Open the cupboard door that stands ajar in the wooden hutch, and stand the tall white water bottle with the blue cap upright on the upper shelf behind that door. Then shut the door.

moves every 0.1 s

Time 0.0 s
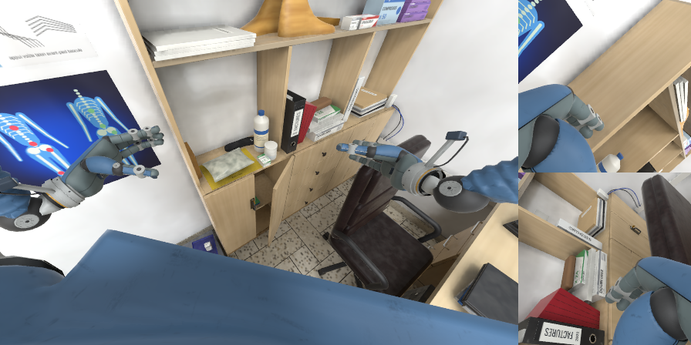C547 R585601375428520567567544560154t526483696i537667699m507668700r478668694e650488271 L414590357595509528527512405154t526517696i537333699m507332700r478331694e353490311

R501499498t500501500i500499500m500499500r500499500 L501498498t500499500i500501500m500501500r500501500
R495504499500501498500t500509502i500491501m500491500r500491500 Lt500491502i500509501m500509500r500509500
R486512501499503496500t500511502i500487501m500488500r500488500 Lt500489502i500513501m500512500r500512500
R474522505497505493500t500516501i500486501m500488500r500488500 Lt500491501i500507501m500512500r500512500
R464531507496507491500t500512500i500488500m500488500r500488500 Lt500495500i500505500m500505500r500505500
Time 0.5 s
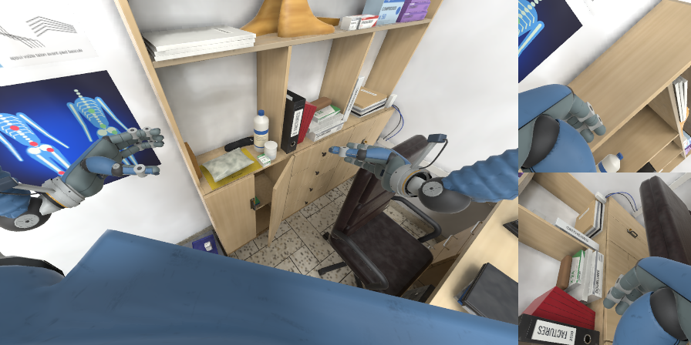C547 R581605376431524569571541557134t527495699i537654700m507656700r478657694e643488279 L414590357595509529527512405137t527507698i537345700m507344700r478343694e353490312

R456537508496508489500t500510500i500488500m500488500r500488500 Lt500497500m500503500r500503500
R452541507495509488500t500511500i500489500m500488500r500488500e417519572 Li500502500m500501500
R451543507495509487500t500511500i500488500m500488500r500488500 L504502493t500489502i500506501m500505500
R452543507495509487500t500510500i500489500m500488500r500488500 L511507485t500497500i500502500m500501500r500501500
R452543508495509487500t500509500i500489500m500488500r500488500 L522516476t500491501i500505501m500502500
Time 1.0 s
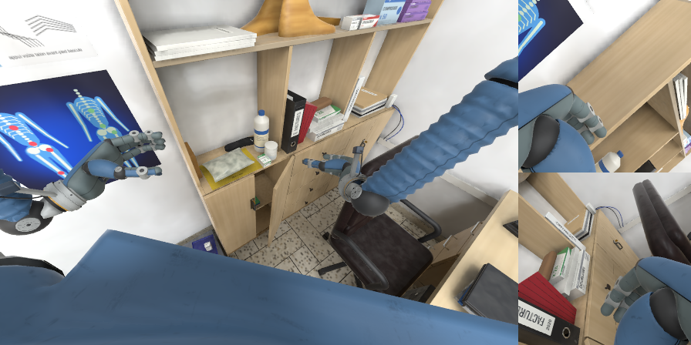C547 R562625381447541574585530544098t527512698i537635700m507638700r478638694e609495308 L416591355595510528527512405123t527498699i537350700m507349700r478346694e353492311

R452543508495509487500t500509500i500488500m500488500r500488500 L534524471500499500500t500505498i500497499m500499500
R451543508495508487500t500509500i500495500m500489500r500490500 L543530474499499501500t500505499m500499500
R451543508495508488500t500509500i500495500m500495500r500495500 L550532482499499501500
R452542508496508488500t500498500i500499500m500500499r500497500 L552530495498499502500
R453541508496508488500t500505499i500493499m500498499e448553515 L553527506
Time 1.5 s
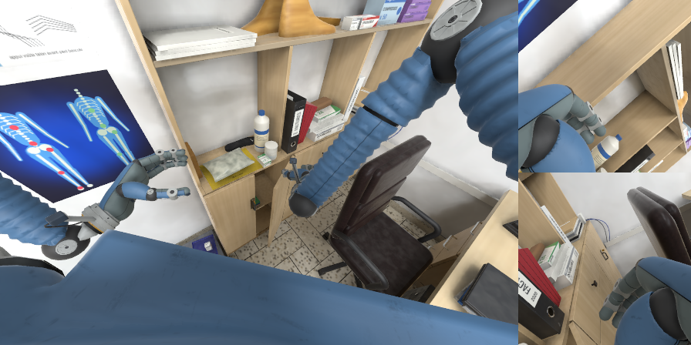C547 R540647386470556577595513528077t527522698i537624700m507625699r478625694e575512322 L437606347594509532531512406130t527503698i537348700m507347700r478346694e341514309

R458539508496507489500t500503500i500498500m500498500e473562513 L548522514498499503500e483543492
R468535508496506492500t500510499i500495499e494564510 L542517518
R478532508497504494500t500501500i500502500e503562507 L536512519497499504500
R484531509498502496500i500502500e497552504 L534511521497499504500
R490535511499501497500t500498500e499552501 L536511527496497505500e521514531
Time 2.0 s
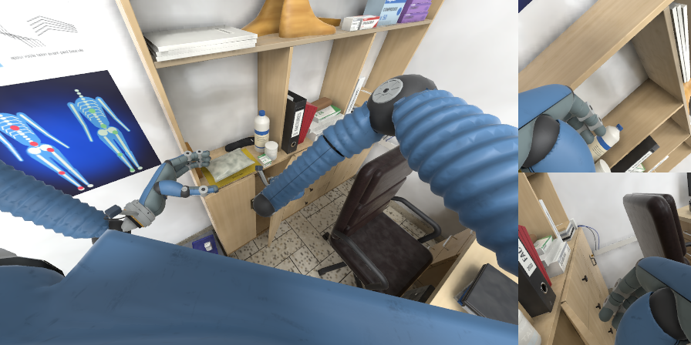C547 R529663390485564575598502518069t527528698i537622699m507623699r478624694e567539326 L453613355594511533532511406130t527503698i537347699m507347700r478346694e337534308

R496539514t500499500e500553499 L539512534496496505500
R505542514501500500500e506551497 L540510541495494505500
R515540512 L540507545495492505500e543501549
R530529499501500501500 L538504549494490506500
R543515484 L534502551493489507500
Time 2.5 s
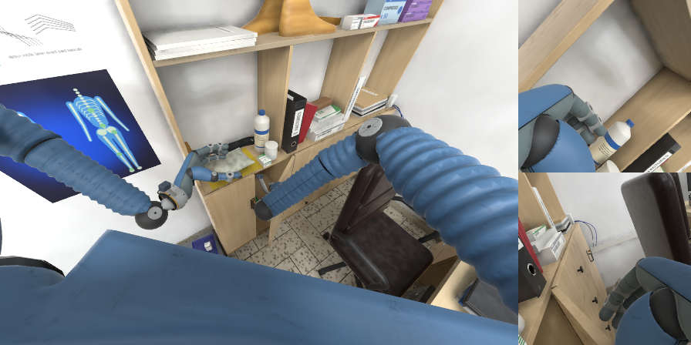C548 R531680395488564576599500516071t528526698i537623699m507623699r478624694e568557325 L470618374589519541541506409130t527503698i537347699m507347699r478346694e353537327

R551503474500501500500 L530498554493487508500
R555499474500501500500 L527495556493486508500
R555499480500502500500e526488500 L524494558492486508500
R557499485500503500500e526488499 L522493560492485508500
R556498491500504500500e527489498 L521493560492485509500
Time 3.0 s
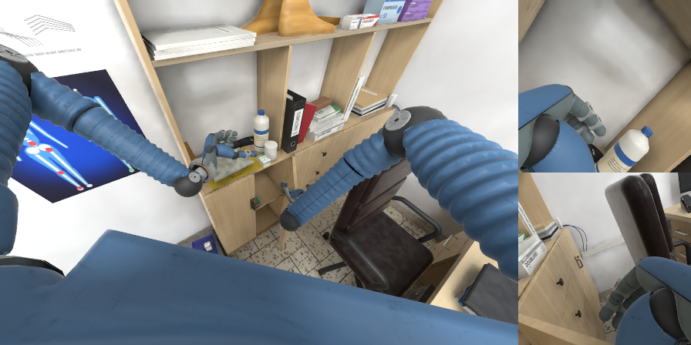C547 R556681385489564576599501514071t527526698i537623699m507623699r478624694e581553325 L481619403575535556560500420130t527503698i537347699m507347699r478346694e372529341

R556498495e529490497 L522492559492485509500
R551499500499503499500e528494496 L523492559492485509500
R544498502500503499500e524495496 L523492559492485508500
R534498503e517496497 L522491559492485508500
R527498503e514499497 L521491556492486508500
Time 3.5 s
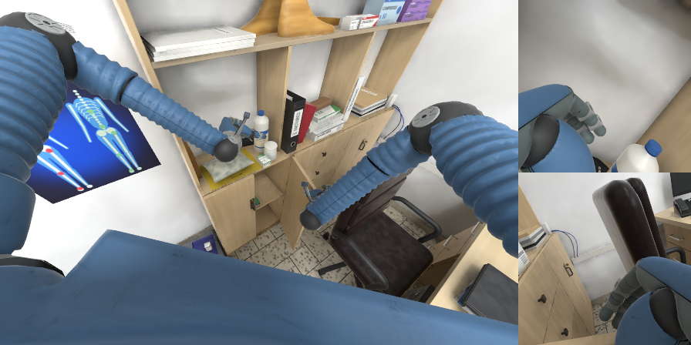C548 R576682385491564576599500511071t527526698i537623699m507623699r478624694e593550323 L489618431556551565576499435130t527503698i537347699m507347699r478346694e394520350

R517498501500502499500e509500498 L517492546494488507500
Re504502499 L513492533496491505500
R502498499 L508494518
hold
R500498499500500500500
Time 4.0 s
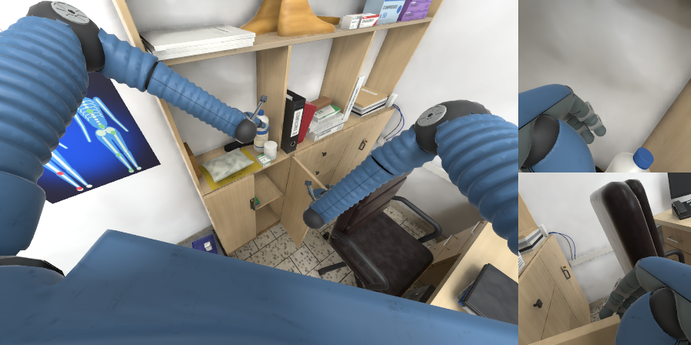C548 R579682385493564576600500509071t527526698i537623699m507623699r478624694e595549322 L493617443547558567582500443130t527503698i537347699m507347699r478346694e407517352

hold
hold
hold
hold
R500498498
R500497498 L500496498
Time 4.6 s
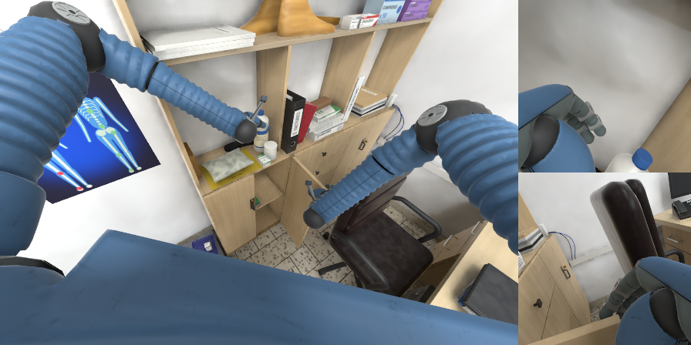C548 R579682385493564576600500510071t527526698i537623699m507623699r478624694e595549322 L493617443547557567582500443130t527503698i537347699m507347699r478346694e408517352

hold
hold
hold
hold
R501494499 L505504506t500495500i500506500m500505500r500505500
R500487499 L510511513
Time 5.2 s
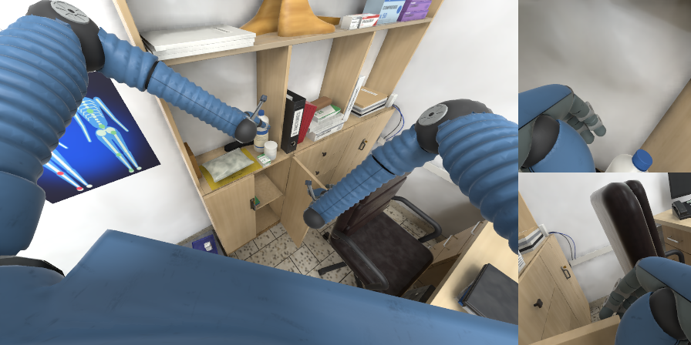C548 R579681385493564576600500510071t527526698i537623699m507623699r478624694e596548322 L493617443547557567582500443128t527502698i537349699m507348699r478347694e408517353

R500479499 L515517520t500495500i500506500m500505500r500505500
R500474500 L518520523t499495500i500506500m500505500r500505500
R499470500 L519520525t499495500i500506500m500505500r500505500
R498466502500499500500 L518520524i500506500m500505500r500505500
R498464503500497500500 L515516520t500496500i500506500m500505500r500505500
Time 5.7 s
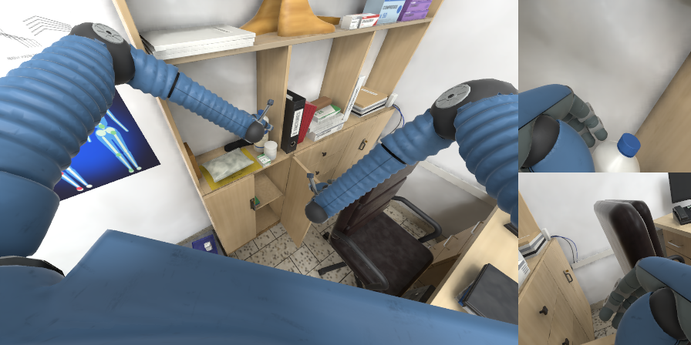C548 R578670386492565576600500510071t527526698i537623699m507623699r478624694e597538322 L501626454547557567582500443111t526494698i537359699m507357699r478356694e418526355

R498463506500494500500 L511512514t500496500i500506500m500505500r500505500
R497464509501492500500 L507506507t500496500i500506500m500505500r500505500
R496466511501490500500 L503502502t500496500i500506500m500505500r500505500
R495470512501489500500 Lt500496500i500506500m500505500r500505500
R496473512500488500500 Lt500496500i500505500m500505500r500505500
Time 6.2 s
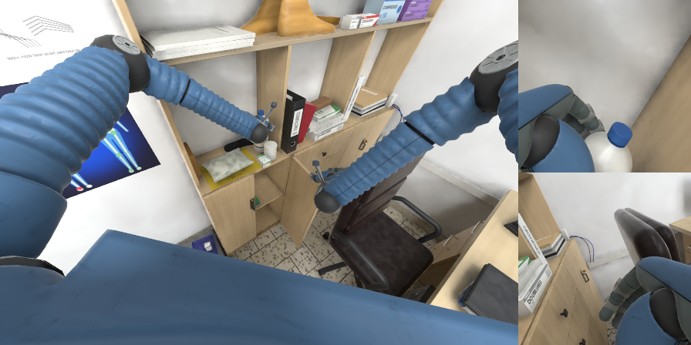C548 R576655390483564575597500522071t527526698i537623699m507623699r478624694e601522319 L504630459547557567582500443097t526489698i537368699m507364700r478363694e422530356

R497476512500488500500 Lt500496500i500505500m500505500r500505500
R496478512500488500500 Lt500496500i501500500m500505500r500505500
R496480512500488500500 Lt500495500m500505500r500505500
R497480512501489500500 Lt500495500i500499500m500499500r500505500
R497482511501490500500 Lt500495500m500499500r500505500
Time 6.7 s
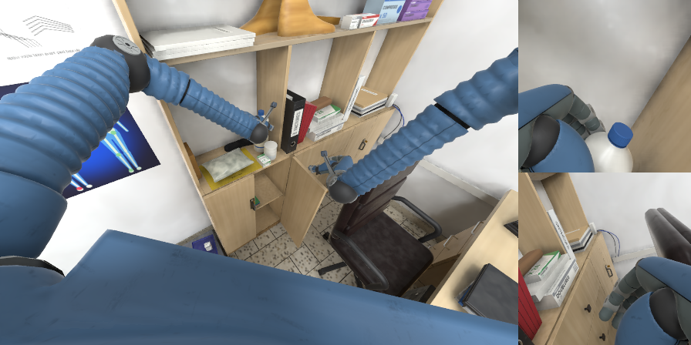C548 R574646396469564570591500540071t527526698i537623699m507623699r478624694e607511314 L503630459547557567582500443087t526482698i537370699m507369700r478371694e423530356

R497485508500492500500 Lt500496500r500505500
R498488506500494500500 Lt500496500r500505500
R499491503500496500500 Lt500496500r500499500
R499494501 Lt500496500r500499500
Lt500496500
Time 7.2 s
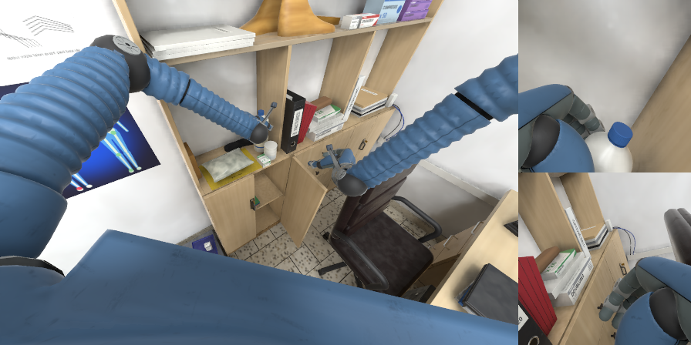C548 R572641399462564566587500549071t527526698i537623699m507623699r478624694e609507311 L503630459547557567582500443082t526476698i537370699m507367700r478373694e422530356

R500498499 Lt500496500
hold
Lt500497500
Lt500496499i500504500m500502499r500501500
Lt501485498i500510500m500505499r500502500
Lt502474496i500516499m500509499r500504500
Lt502472495i500516499m500509499r500505499
Lt502471495i500517498m500510499
L500497498i499518498m500511498
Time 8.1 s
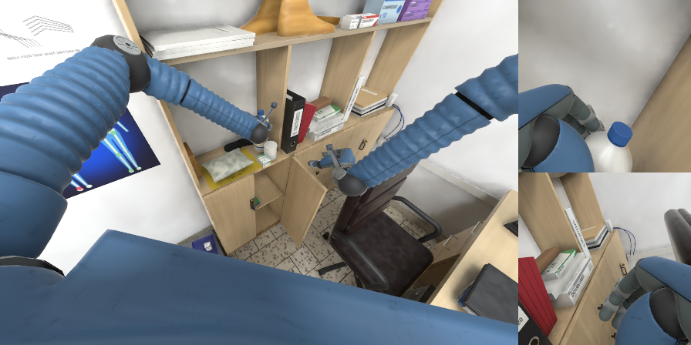C548 R572641399462564567587500549071t527526698i537623699m507623699r478624694e609507311 L503630459547557568582500443075t527471698i537372700m507369699r478374693e423530356

L500487498
L500475498r500504500
L500457499e495481497
L500442500e492473495
L499434495e492469494
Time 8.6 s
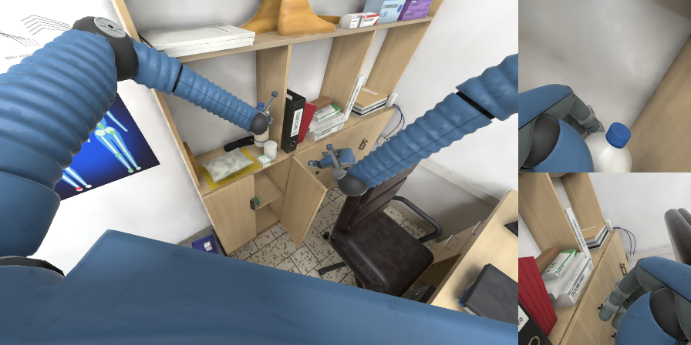C548 R572641399462564567587500549071t527526698i537623699m507623699r478624694e609506311 L504617458547557567582500443075t525471698i536372700m507369699r478374694e420523354

L499435490500499501500e491467492
L499449474e493473493
L499467458500499500500
L499483444501498500500
L500490440
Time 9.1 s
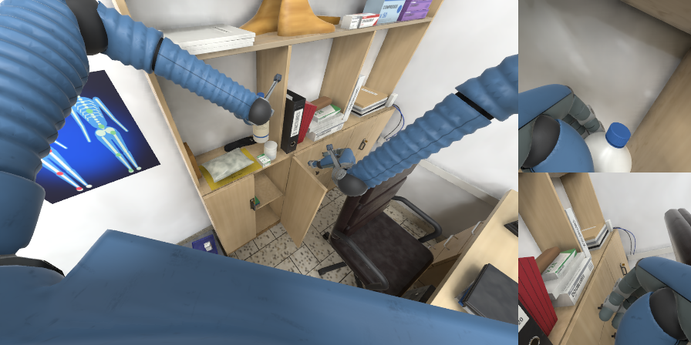C548 R572641399462564567587500549071t527526698i537623699m507623699r478624694e609507311 L503602445546558568583500444075t525471698i536372700m507369699r478374694e414509351

L503493439501498500500
L506495439500498500500
L511498439499497500500
L515500440499497500500e524506504
L520502442500497500500e532510505
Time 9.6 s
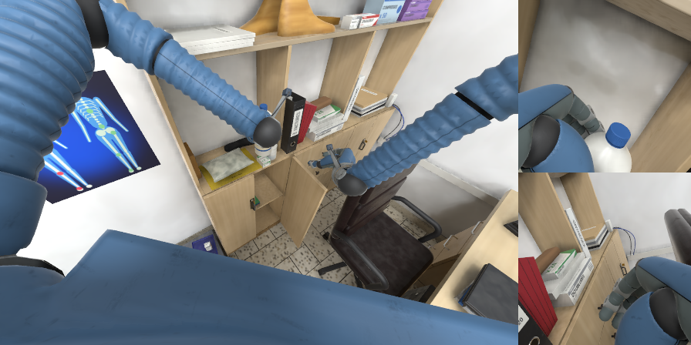C548 R572641399462564567587500549071t527526698i537623699m507623699r478624694e609507312 L505602418543557570585500448075t525471698i536372700m507369699r478374694e419506351

L524504443500497500500
L525506445
L526505448500498500500e546507501
L521504457500498500500e547497496
L516502468e544488491
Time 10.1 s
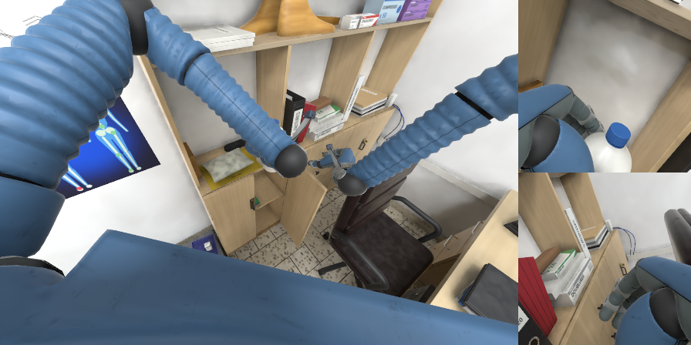C548 R572641399462564567587500549071t527526698i537623699m507623699r478624694e609507312 L515605395540557572588500452075t525471698i536372700m507369699r478375694e438509352

L508499482t504470494m500509499r500504499e527487492
hold
L498496498499500501500
hold
hold
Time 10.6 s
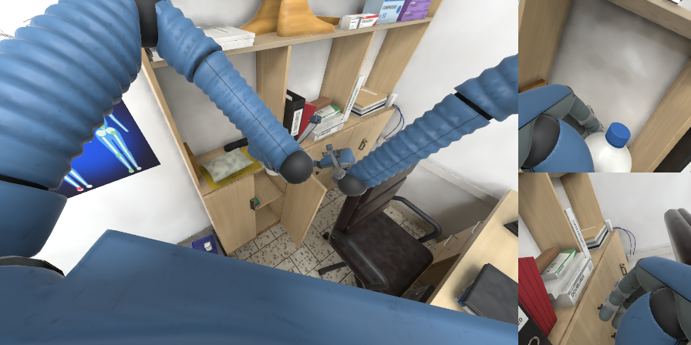C548 R572641399462564567587500549071t527526698i537623699m507623699r478624694e609507312 L518607391539557572588500452075t526471698i536372700m506369700r477375693e446506350

hold
hold
L498495497
hold
hold
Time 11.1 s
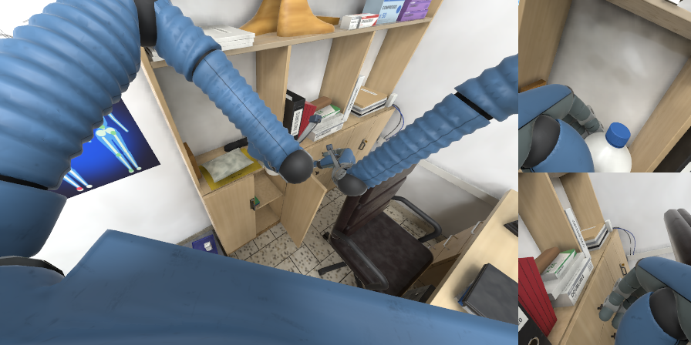C548 R572641399462564567587500549071t527526698i537623699m507623699r478624694e609507312 L518606391539557572588500452075t526471698i536372700m506369700r477375693e445506350

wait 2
L499497498
L499499498
Re497503500 L499500498e498505500
L498502498e498507500
R499498499e498504499 L498503498e497509500
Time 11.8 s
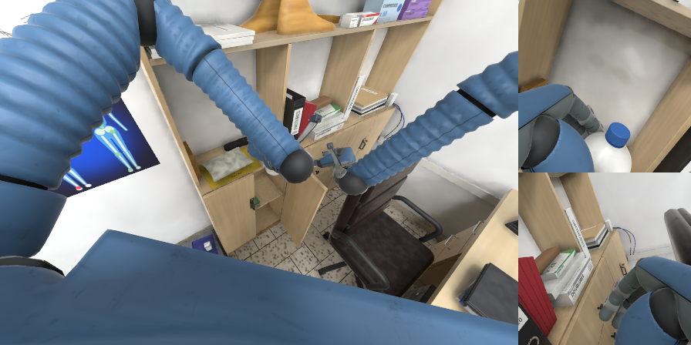C548 R572640399462564567587500549071t527526698i537623699m507623699r478624694e608505311 L518606391539558572588500452075t526471698i536372700m506369700r477375693e445505349

Re500504498 L498505498e498510501
R499497499e500505498 L499507498e498512501
Re500505497 L499510498e499514501
Re500505496 L499510498e499515500
Re500506495 L498512498e498516500
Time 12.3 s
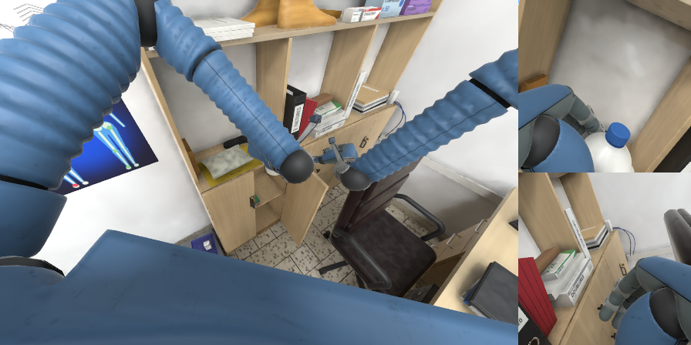C548 R572635399462564567587500549071t527526698i537623699m507623699r478624694e609501310 L518606391539558572588500452075t526471698i536372700m506369700r477375693e445506350

Re500506495 L498513498e498518500
Re500506494 L498514498e498519501
Re500506494 L499516498e498521501
Re500507493 L499517498e498522501
R499498499e500507492 L499519498e498523501
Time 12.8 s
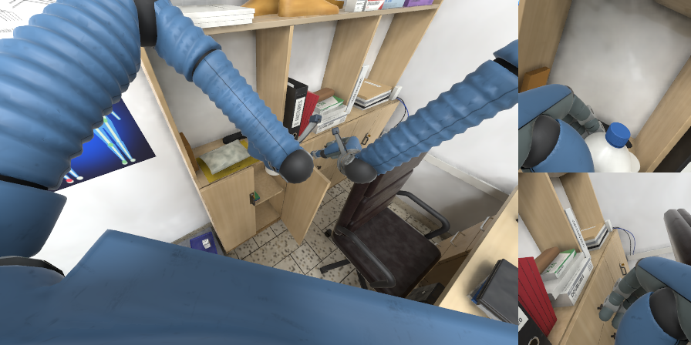C548 R572625400462564567587500549071t527526698i537623699m507623699r478624694e609492306 L518606391539558572588500452075t526471698i536372700m506369700r477375693e445505350

Re500507491 L498519498e499524500
Re499507490 L498521498e499525500
Re499508490 L498521498e498526500
Re499508490 L499522498e498527501
Re499508490 L499523498e499527501
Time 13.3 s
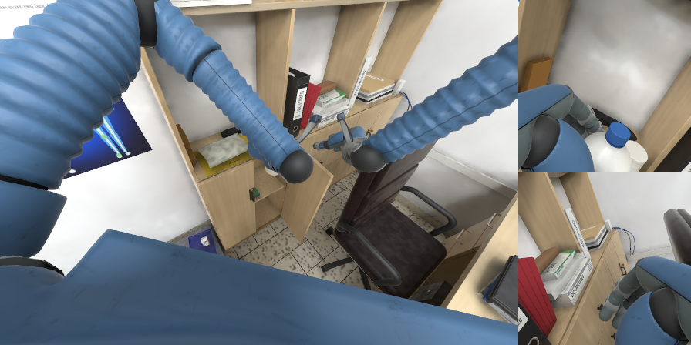C548 R572615400462564567587500549071t527526698i537623699m507623699r478624694e609484300 L518606391539557572588500452075t526471698i536372700m506369700r477375693e445506350

Re498509490 L499524498e500527501
Re498509489 L498524498e500527501
Re498509489 L499524498e499528501
Re498510489 L499522498e498526501
Re497510489 L499521498e498526501
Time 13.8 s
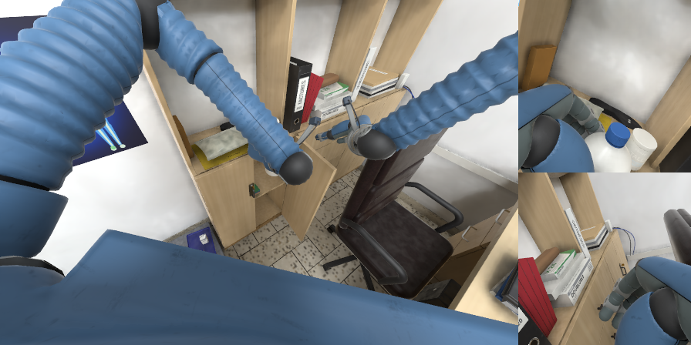C548 R572603400462564567587501549071t527526698i537623699m507623699r478624694e608474294 L518608391539557572588500452075t526471698i536372700m506369700r477375693e446506350

Re497510489 L498520498e498525500
Re497510489 L498520498e498525500
Re497511489 L498521498e498525500
Re496511489 L499521498e498525500
Re496511488 L499521498e498525500
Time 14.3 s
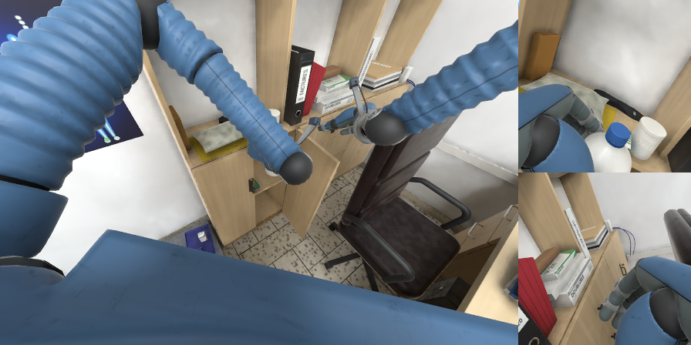C548 R572592400462564567587501549071t527526698i537623699m507623699r478624694e607465287 L518608391539557572588500452075t526471698i536372700m506369700r477375693e446506350

Re495512488 L499521498e499525500
Re495512488 L499521499e498526500
Re494512488 L499521499e498526500
Re494513488 L499521499e498525500
Re494513488 L498520498e498524500
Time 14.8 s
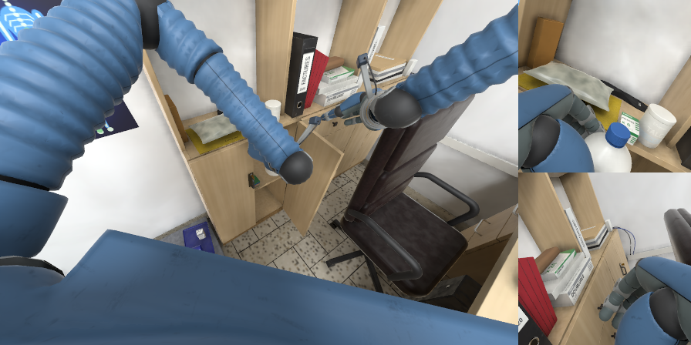C548 R572581400462564567587501549071t527526698i537623699m507623699r478624694e605457279 L518608391539557572588500452075t526471698i536372700m506369700r477375693e446505350

Re493513488 L498519498e498524500
Re493513489 L498517498e497523500
R499498499e493514489 L499516498e497522500
R499499499e493513490 L499514498e497520500
Re493512493 L499513498e498519500
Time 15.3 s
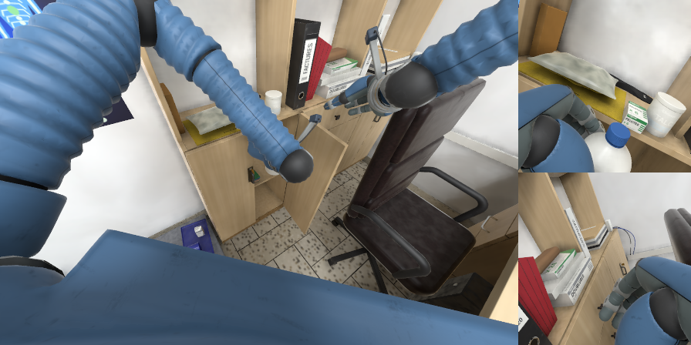C548 R572570400462564567587501549071t527526698i537623699m507623699r478624694e602451272 L518606391539557572588500452075t526471698i536372700m506369700r477375693e446505350

Re494511495 L499512499e498517500
Re494510497 L499511499e499515501
Re495510498 L498510499e499513500
Re495509499 L498507498e499511500
L499505498e498511501
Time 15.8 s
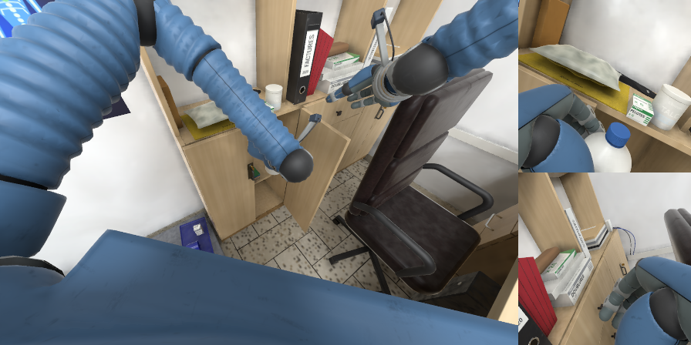C548 R572564400462564567587501549071t527526698i537623699m507623699r478624694e600448267 L518606392539557572588500452075t526471698i536372700m506369700r477375693e446505350

L499504498e499510501
L499502498e499508501
Le500504500
L499498498
hold
hold
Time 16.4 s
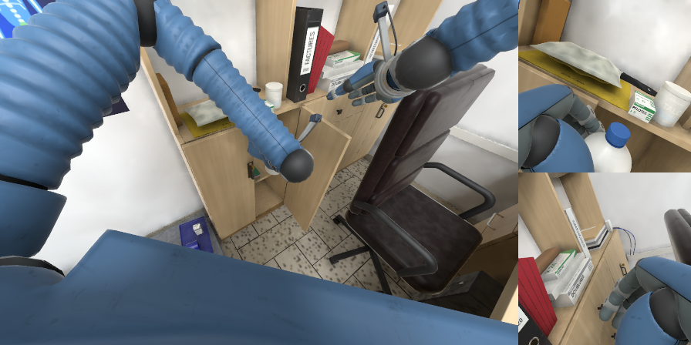C547 R572562400462564567587500549071t527526698i537623699m507623699r478624694e599447265 L518606391539557572588500452075t526471698i536372700m506369700r477375693e446506350

L504509503500498500500
L510522507500496500500
L518539513500493500500
L522548516500491500500
L524553519500490500500
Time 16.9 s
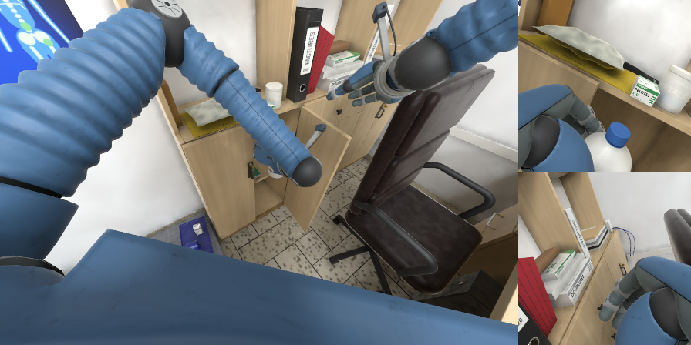C547 R572562400462564567587500549071t527526698i537623699m507623699r478624694e599447266 L522616395534558574591500458075t526471698i536372700m506369700r477375693e456517352

L523554522500490500500
L519551528501491499500
L513547535501491499500
L504539544500492499500
L496530551500494499500
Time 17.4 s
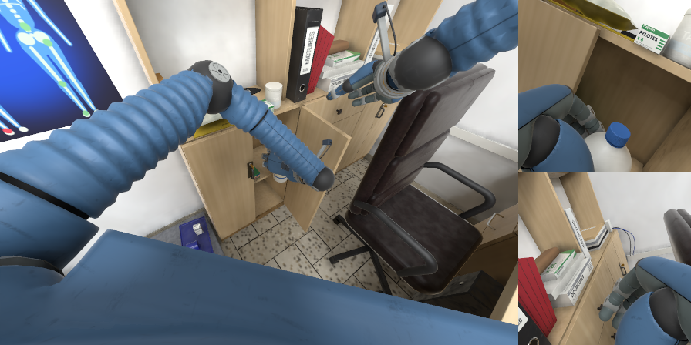C548 R572562400462564567587500549071t527526698i537623699m507623699r478624694e598447265 L530641409521557579597501474075t526471698i536372700m506369700r477375693e471541349

L488520557500496499500
L483514558500497499500
L480509556
L478506551500499500500
L476503546
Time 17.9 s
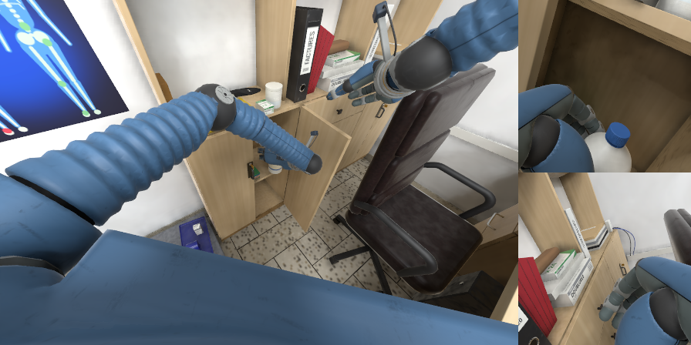C548 R572562400462564567587500549071t527526698i537623699m507623699r478624694e598447265 L525652434514558580598500482075t526471698i536372700m506369700r477375693e470551349

L477502540
L482503529
L488504517
L494506506
L497505502
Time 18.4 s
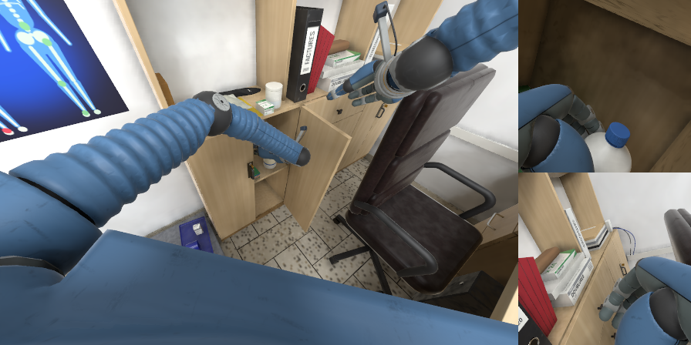C548 R572562400462564567587500549071t527526698i537623699m507623699r478624694e599447265 L518656449514558580598501482075t526471698i536372700m506369700r477375693e467555349

L498502500
hold
hold
L499496499t501471494
hold
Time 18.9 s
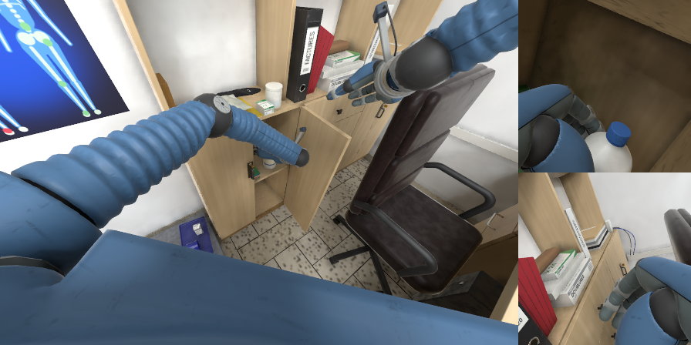C548 R572562400462564567587500549071t527526698i537623699m507623699r478624694e599447265 L517657450514558581598501482075t527471698i536372700m507369700r478376693e467556350

hold
hold
Rt500493500i500507500m500507500r500507500 L499499499t501482497i500510499m500506499r500502500
Rt500485500i500516500m500516500r500515500 Lt500497500i500502500m500501500r500501500
Rt500481500i500519500m500519500r500519500 Lt500501500i500499500m500499500r500499500
Rr500513500 Lt500502500i500497500m500497500r500497500
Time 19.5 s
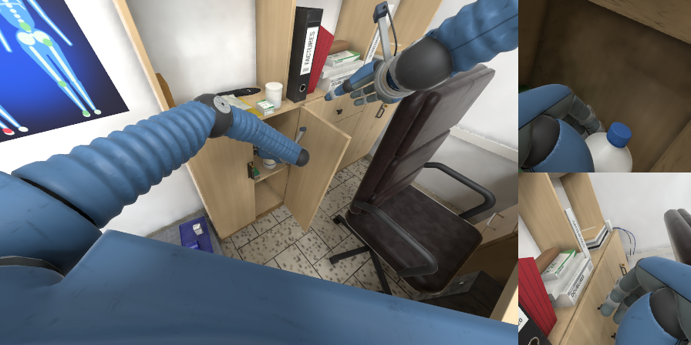C548 R572562400462564567587500549098t527513698i537637700m507637699r478638694e599447265 L517657450514557581598501482078t527473698i536371700m506369700r477375693e468556350

Lt500503500i500496500m500496500r500496500
Rt500498500 Lt500508500i500494500m500494500r500493500
Lt500520500i500486500m500487500r500485500
Lt500517500i501490500m500490500r500486501
Lt500510500i501495500m501496500
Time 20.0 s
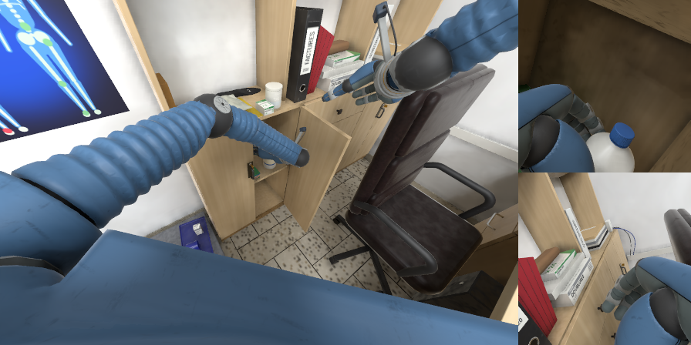C548 R572562400462564567587500549110t526507698i537643700m507643699r478643694e599447265 L517657450514557581598501482108t527490698i536358700m506356700r477360693e468556350

Lm501502500
L499496496500499500500
L499492487500497499500r501500500
L501486477500495499500
L504482469500494500500
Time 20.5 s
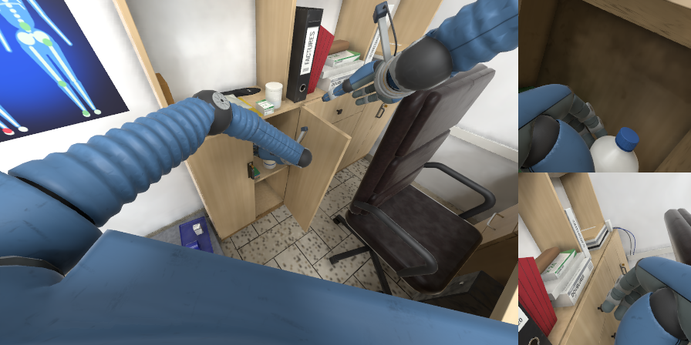C548 R572562400462564567587500549110t526507698i537643700m507643699r478643694e599447265 L517655446513557581599500484108t526492698i537358700m507358700r478357694e468554350

L508480464500494500500
L515479457
L520479451500497500500
L523479446
L524479445
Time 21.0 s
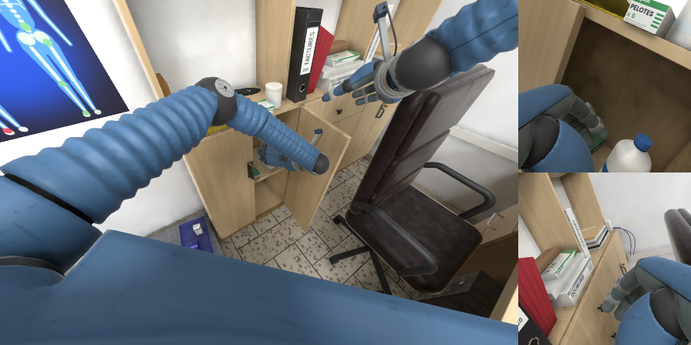C547 R572562400462564567587500549110t526507698i537643700m507643699r478643694e599447265 L525645424508557582599500490108t527492698i537358700m507358700r478357694e472547349

L524480444500500501500
L520483443500501500500
L513487440500503500500
R498502497500501500500 L504493438500505500500
R497510491500504500500 L495497437500507501500
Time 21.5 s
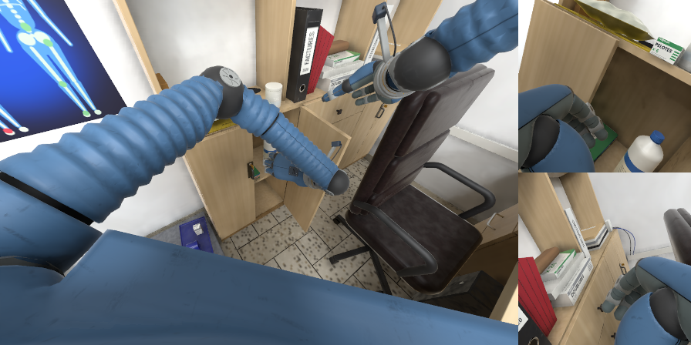C547 R572563400463564567587501548110t526507698i537643700m507643699r478643694e598447266 L532639398513557581599500485108t527492698i537358700m507358700r478357694e476541347

R497522485500508499500 L486501439500510501500e505484497
R496535479500511499500 L475504442499513501500e498479500
R496543478500512500500 L464505448499516501500
R496547481500510500500 L456506454499518501500e484480506
R497547486500507500500 L452507461499519501500e490475502
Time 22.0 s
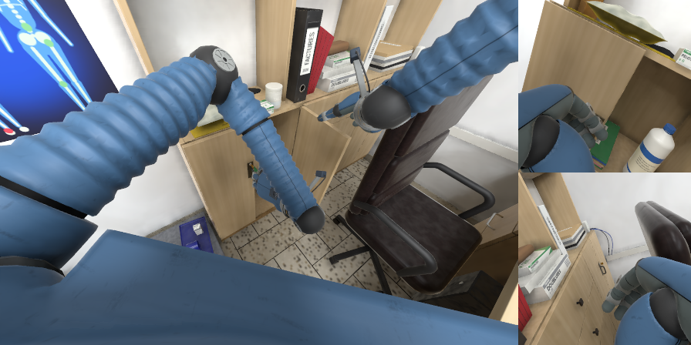C547 R572578393473564572594500535110t526507698i537643700m507643699r478643694e591452277 L522641376531556577593500463108t527492698i537358700m507358700r478357694e474532348

R498546490500504500500 L450507467499519501500e491478501
R499542493 L449506471499519502500e488484503
R499534495 L449506473499518502500e486492505
R499523497 L453505475499516502500e487498505
R499511498 L463504479499512502500e491501504
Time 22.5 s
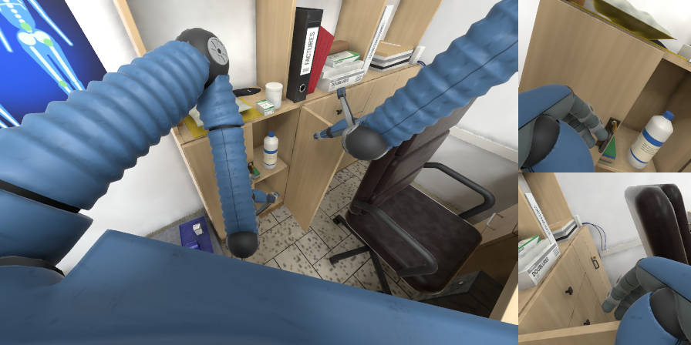C547 R572596390476564573595500532110t526507698i537643700m507643699r478643694e590463291 L500644361556556561574499433108t527492698i537358700m507358700r478357694e470526349

L475502485499507502500e495502502
L488500492
L496500497500499501500
hold
hold
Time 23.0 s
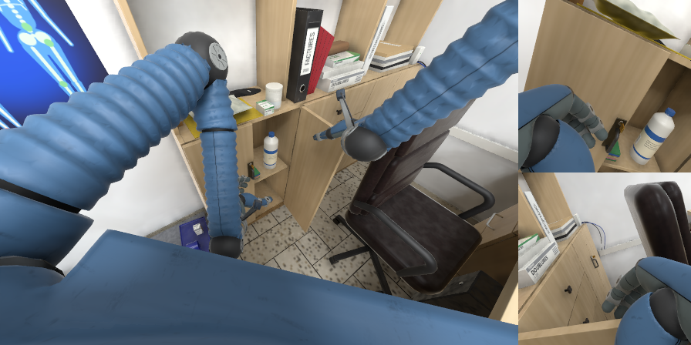C547 R572597390476564573595500532110t526507698i537643700m507643699r478643694e590464292 L496645358558557558571500430108t527492698i537358700m507358700r478357694e469527350

hold
L499498499
hold
L499499500
R499498498
hold
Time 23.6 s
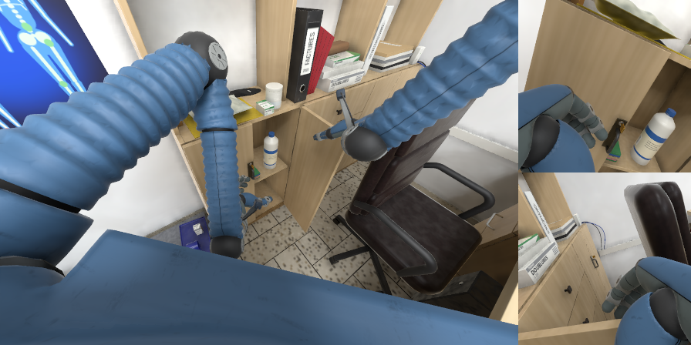C547 R572597390476564573595500532110t526507698i537643700m507643699r478643694e590464292 L496645358557557559571500430108t527492698i537358700m507358700r478357694e469527350

L499499500
hold
hold
R490499494
R479499489500499500500
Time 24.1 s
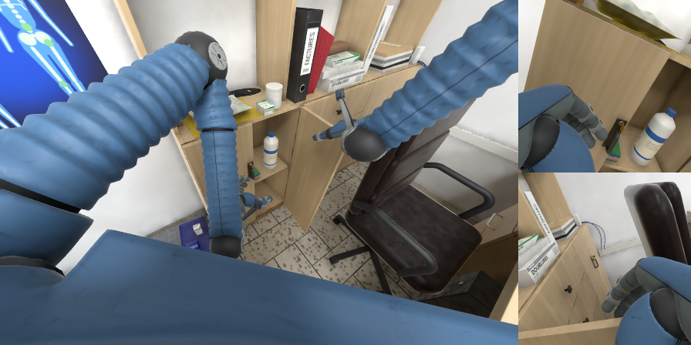C547 R570597389475564572595500532110t526507698i537643700m507643699r478643694e590464292 L495645358557557559571500430108t527492698i537358700m507358700r478357694e468527350

R469498483500496500500
R464498481500494500500
R460499478500490500500
R456499479500486500500
R451499481500481501500
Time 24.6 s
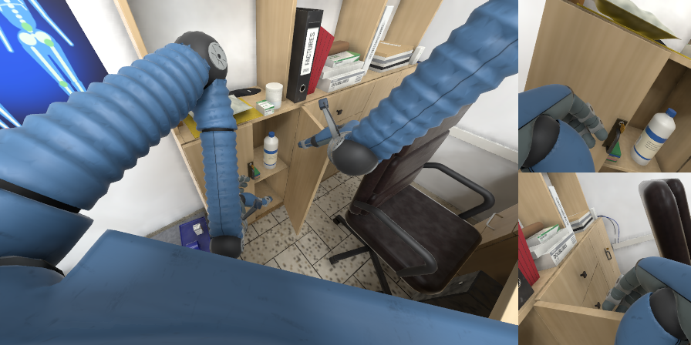C547 R553597380467564569590499544111t526507698i537644699m507643699r478644694e584462292 L496645358557557559571500430108t527492698i537358700m507358700r478357694e469527350

R447498485500479501500
R444499491500478501500i500498500
R442499497500478501500
R442499506500480501500
R444498514500482501500i500499501
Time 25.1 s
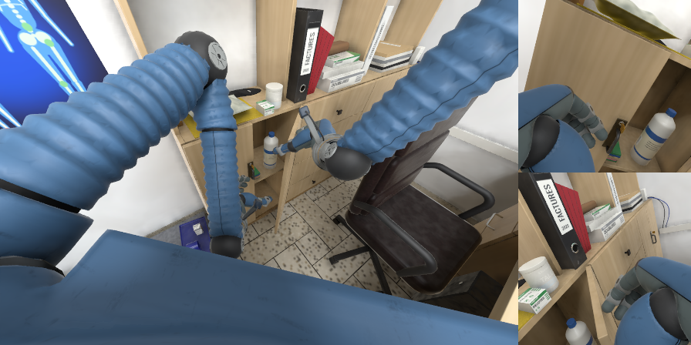C547 R529597378448564556573500568110t526507698i537642699m507643699r478644694e583464294 L496645359557557559571500430108t527492698i537358700m507358700r478357694e469527350

R449497520500485500500
R455497523500488500500
R464497521500492500500
R473497519500495501500i500500499
R480497516
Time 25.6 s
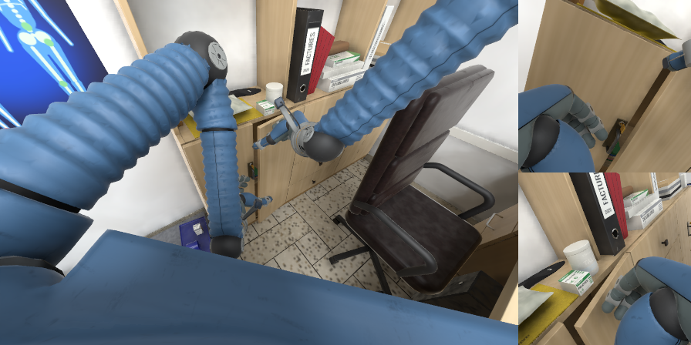C547 R509597386439565546560500580110t526507698i537642700m507643699r478644694e579467297 L496645358557557559571500430108t527492698i537358700m507358700r478357694e469527350

R484497515
R485498514501499500500i500501500
R487497513
R491498508
hold
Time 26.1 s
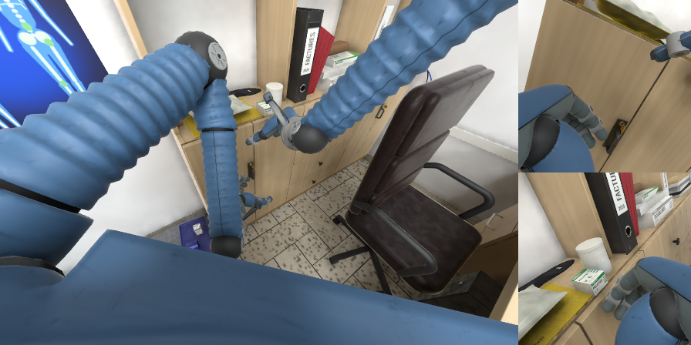C547 R502597393438565545558500581111t526507698i537643700m507643699r478644694e574469299 L496645358557557559572500430108t527492698i537358700m507358700r478357694e469527349

hold
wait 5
R501499499
hold
hold
R501498499
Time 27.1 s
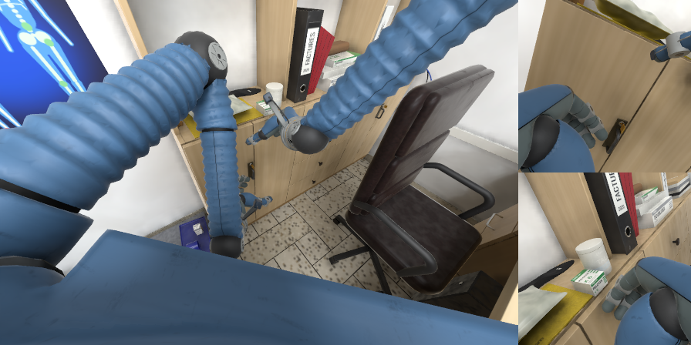C547 R502597393438564545559500581111t526507698i537643700m507643699r478644694e574469299 L496645358557557559571500430108t527492698i537358700m507358700r478357694e469527350

hold
hold
R510494494
R520489489
R535483483
R543480479
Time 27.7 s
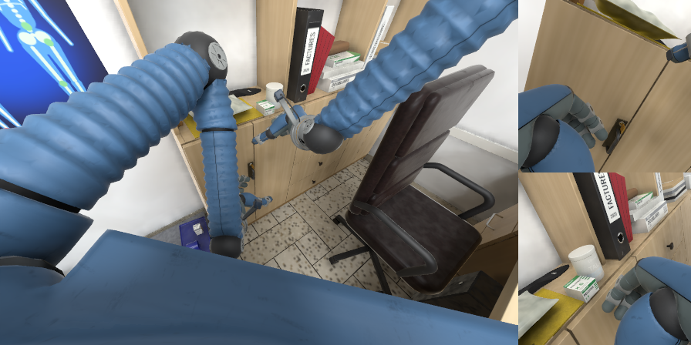C547 R508594390438564545559500581111t526507698i537643700m507643699r478644694e580466296 L496645358557557559571500430108t527492698i537358700m507358700r478357694e469527349

R547479478e543483474
R545480478
R537483482
R527487487
R514493493
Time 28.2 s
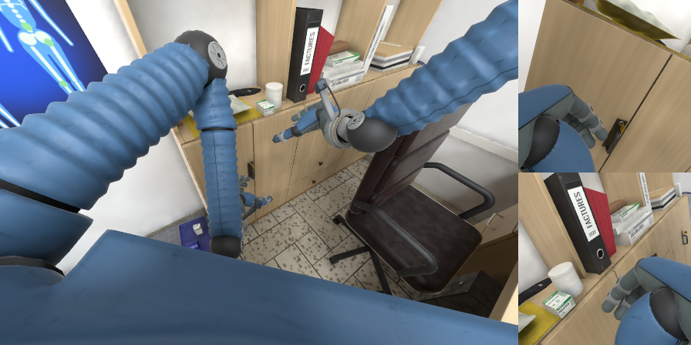C547 R527585382438564545559500581111t526507698i537643700m507643699r478644694e596459285 L495645359557557559571500430108t527492698i537358700m507358700r478357694e468527350

R505497497
hold
hold
hold
hold
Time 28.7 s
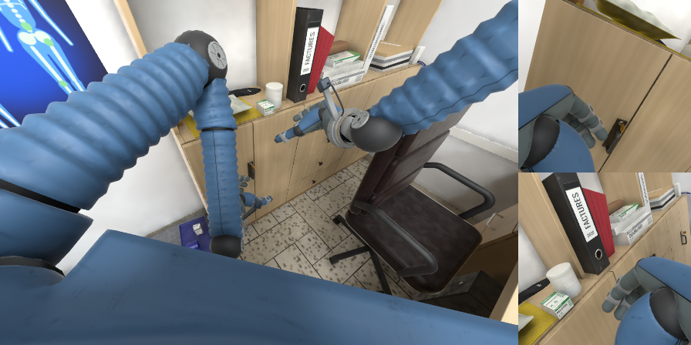C547 R528585381438564545559500581111t526507698i537643700m507643699r478644694e598458283 L496645359557557559571500430108t527492698i537358700m507358700r478357694e468527350

hold
hold
hold
hold
hold
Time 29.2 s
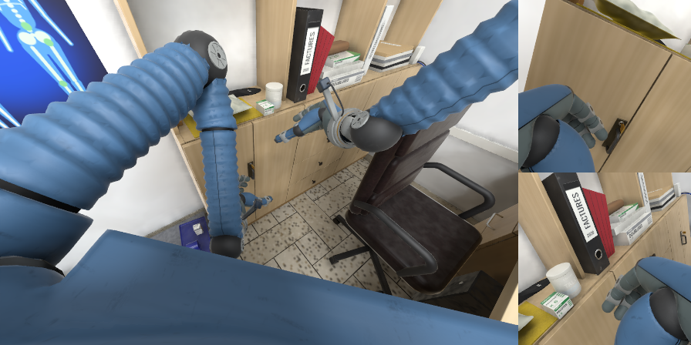C547 R528585381438564545559500581111t526507698i537643700m507643699r478644694e598458283 L496645358557557559571500430108t527492698i537358700m507358700r478357694e469527350

done
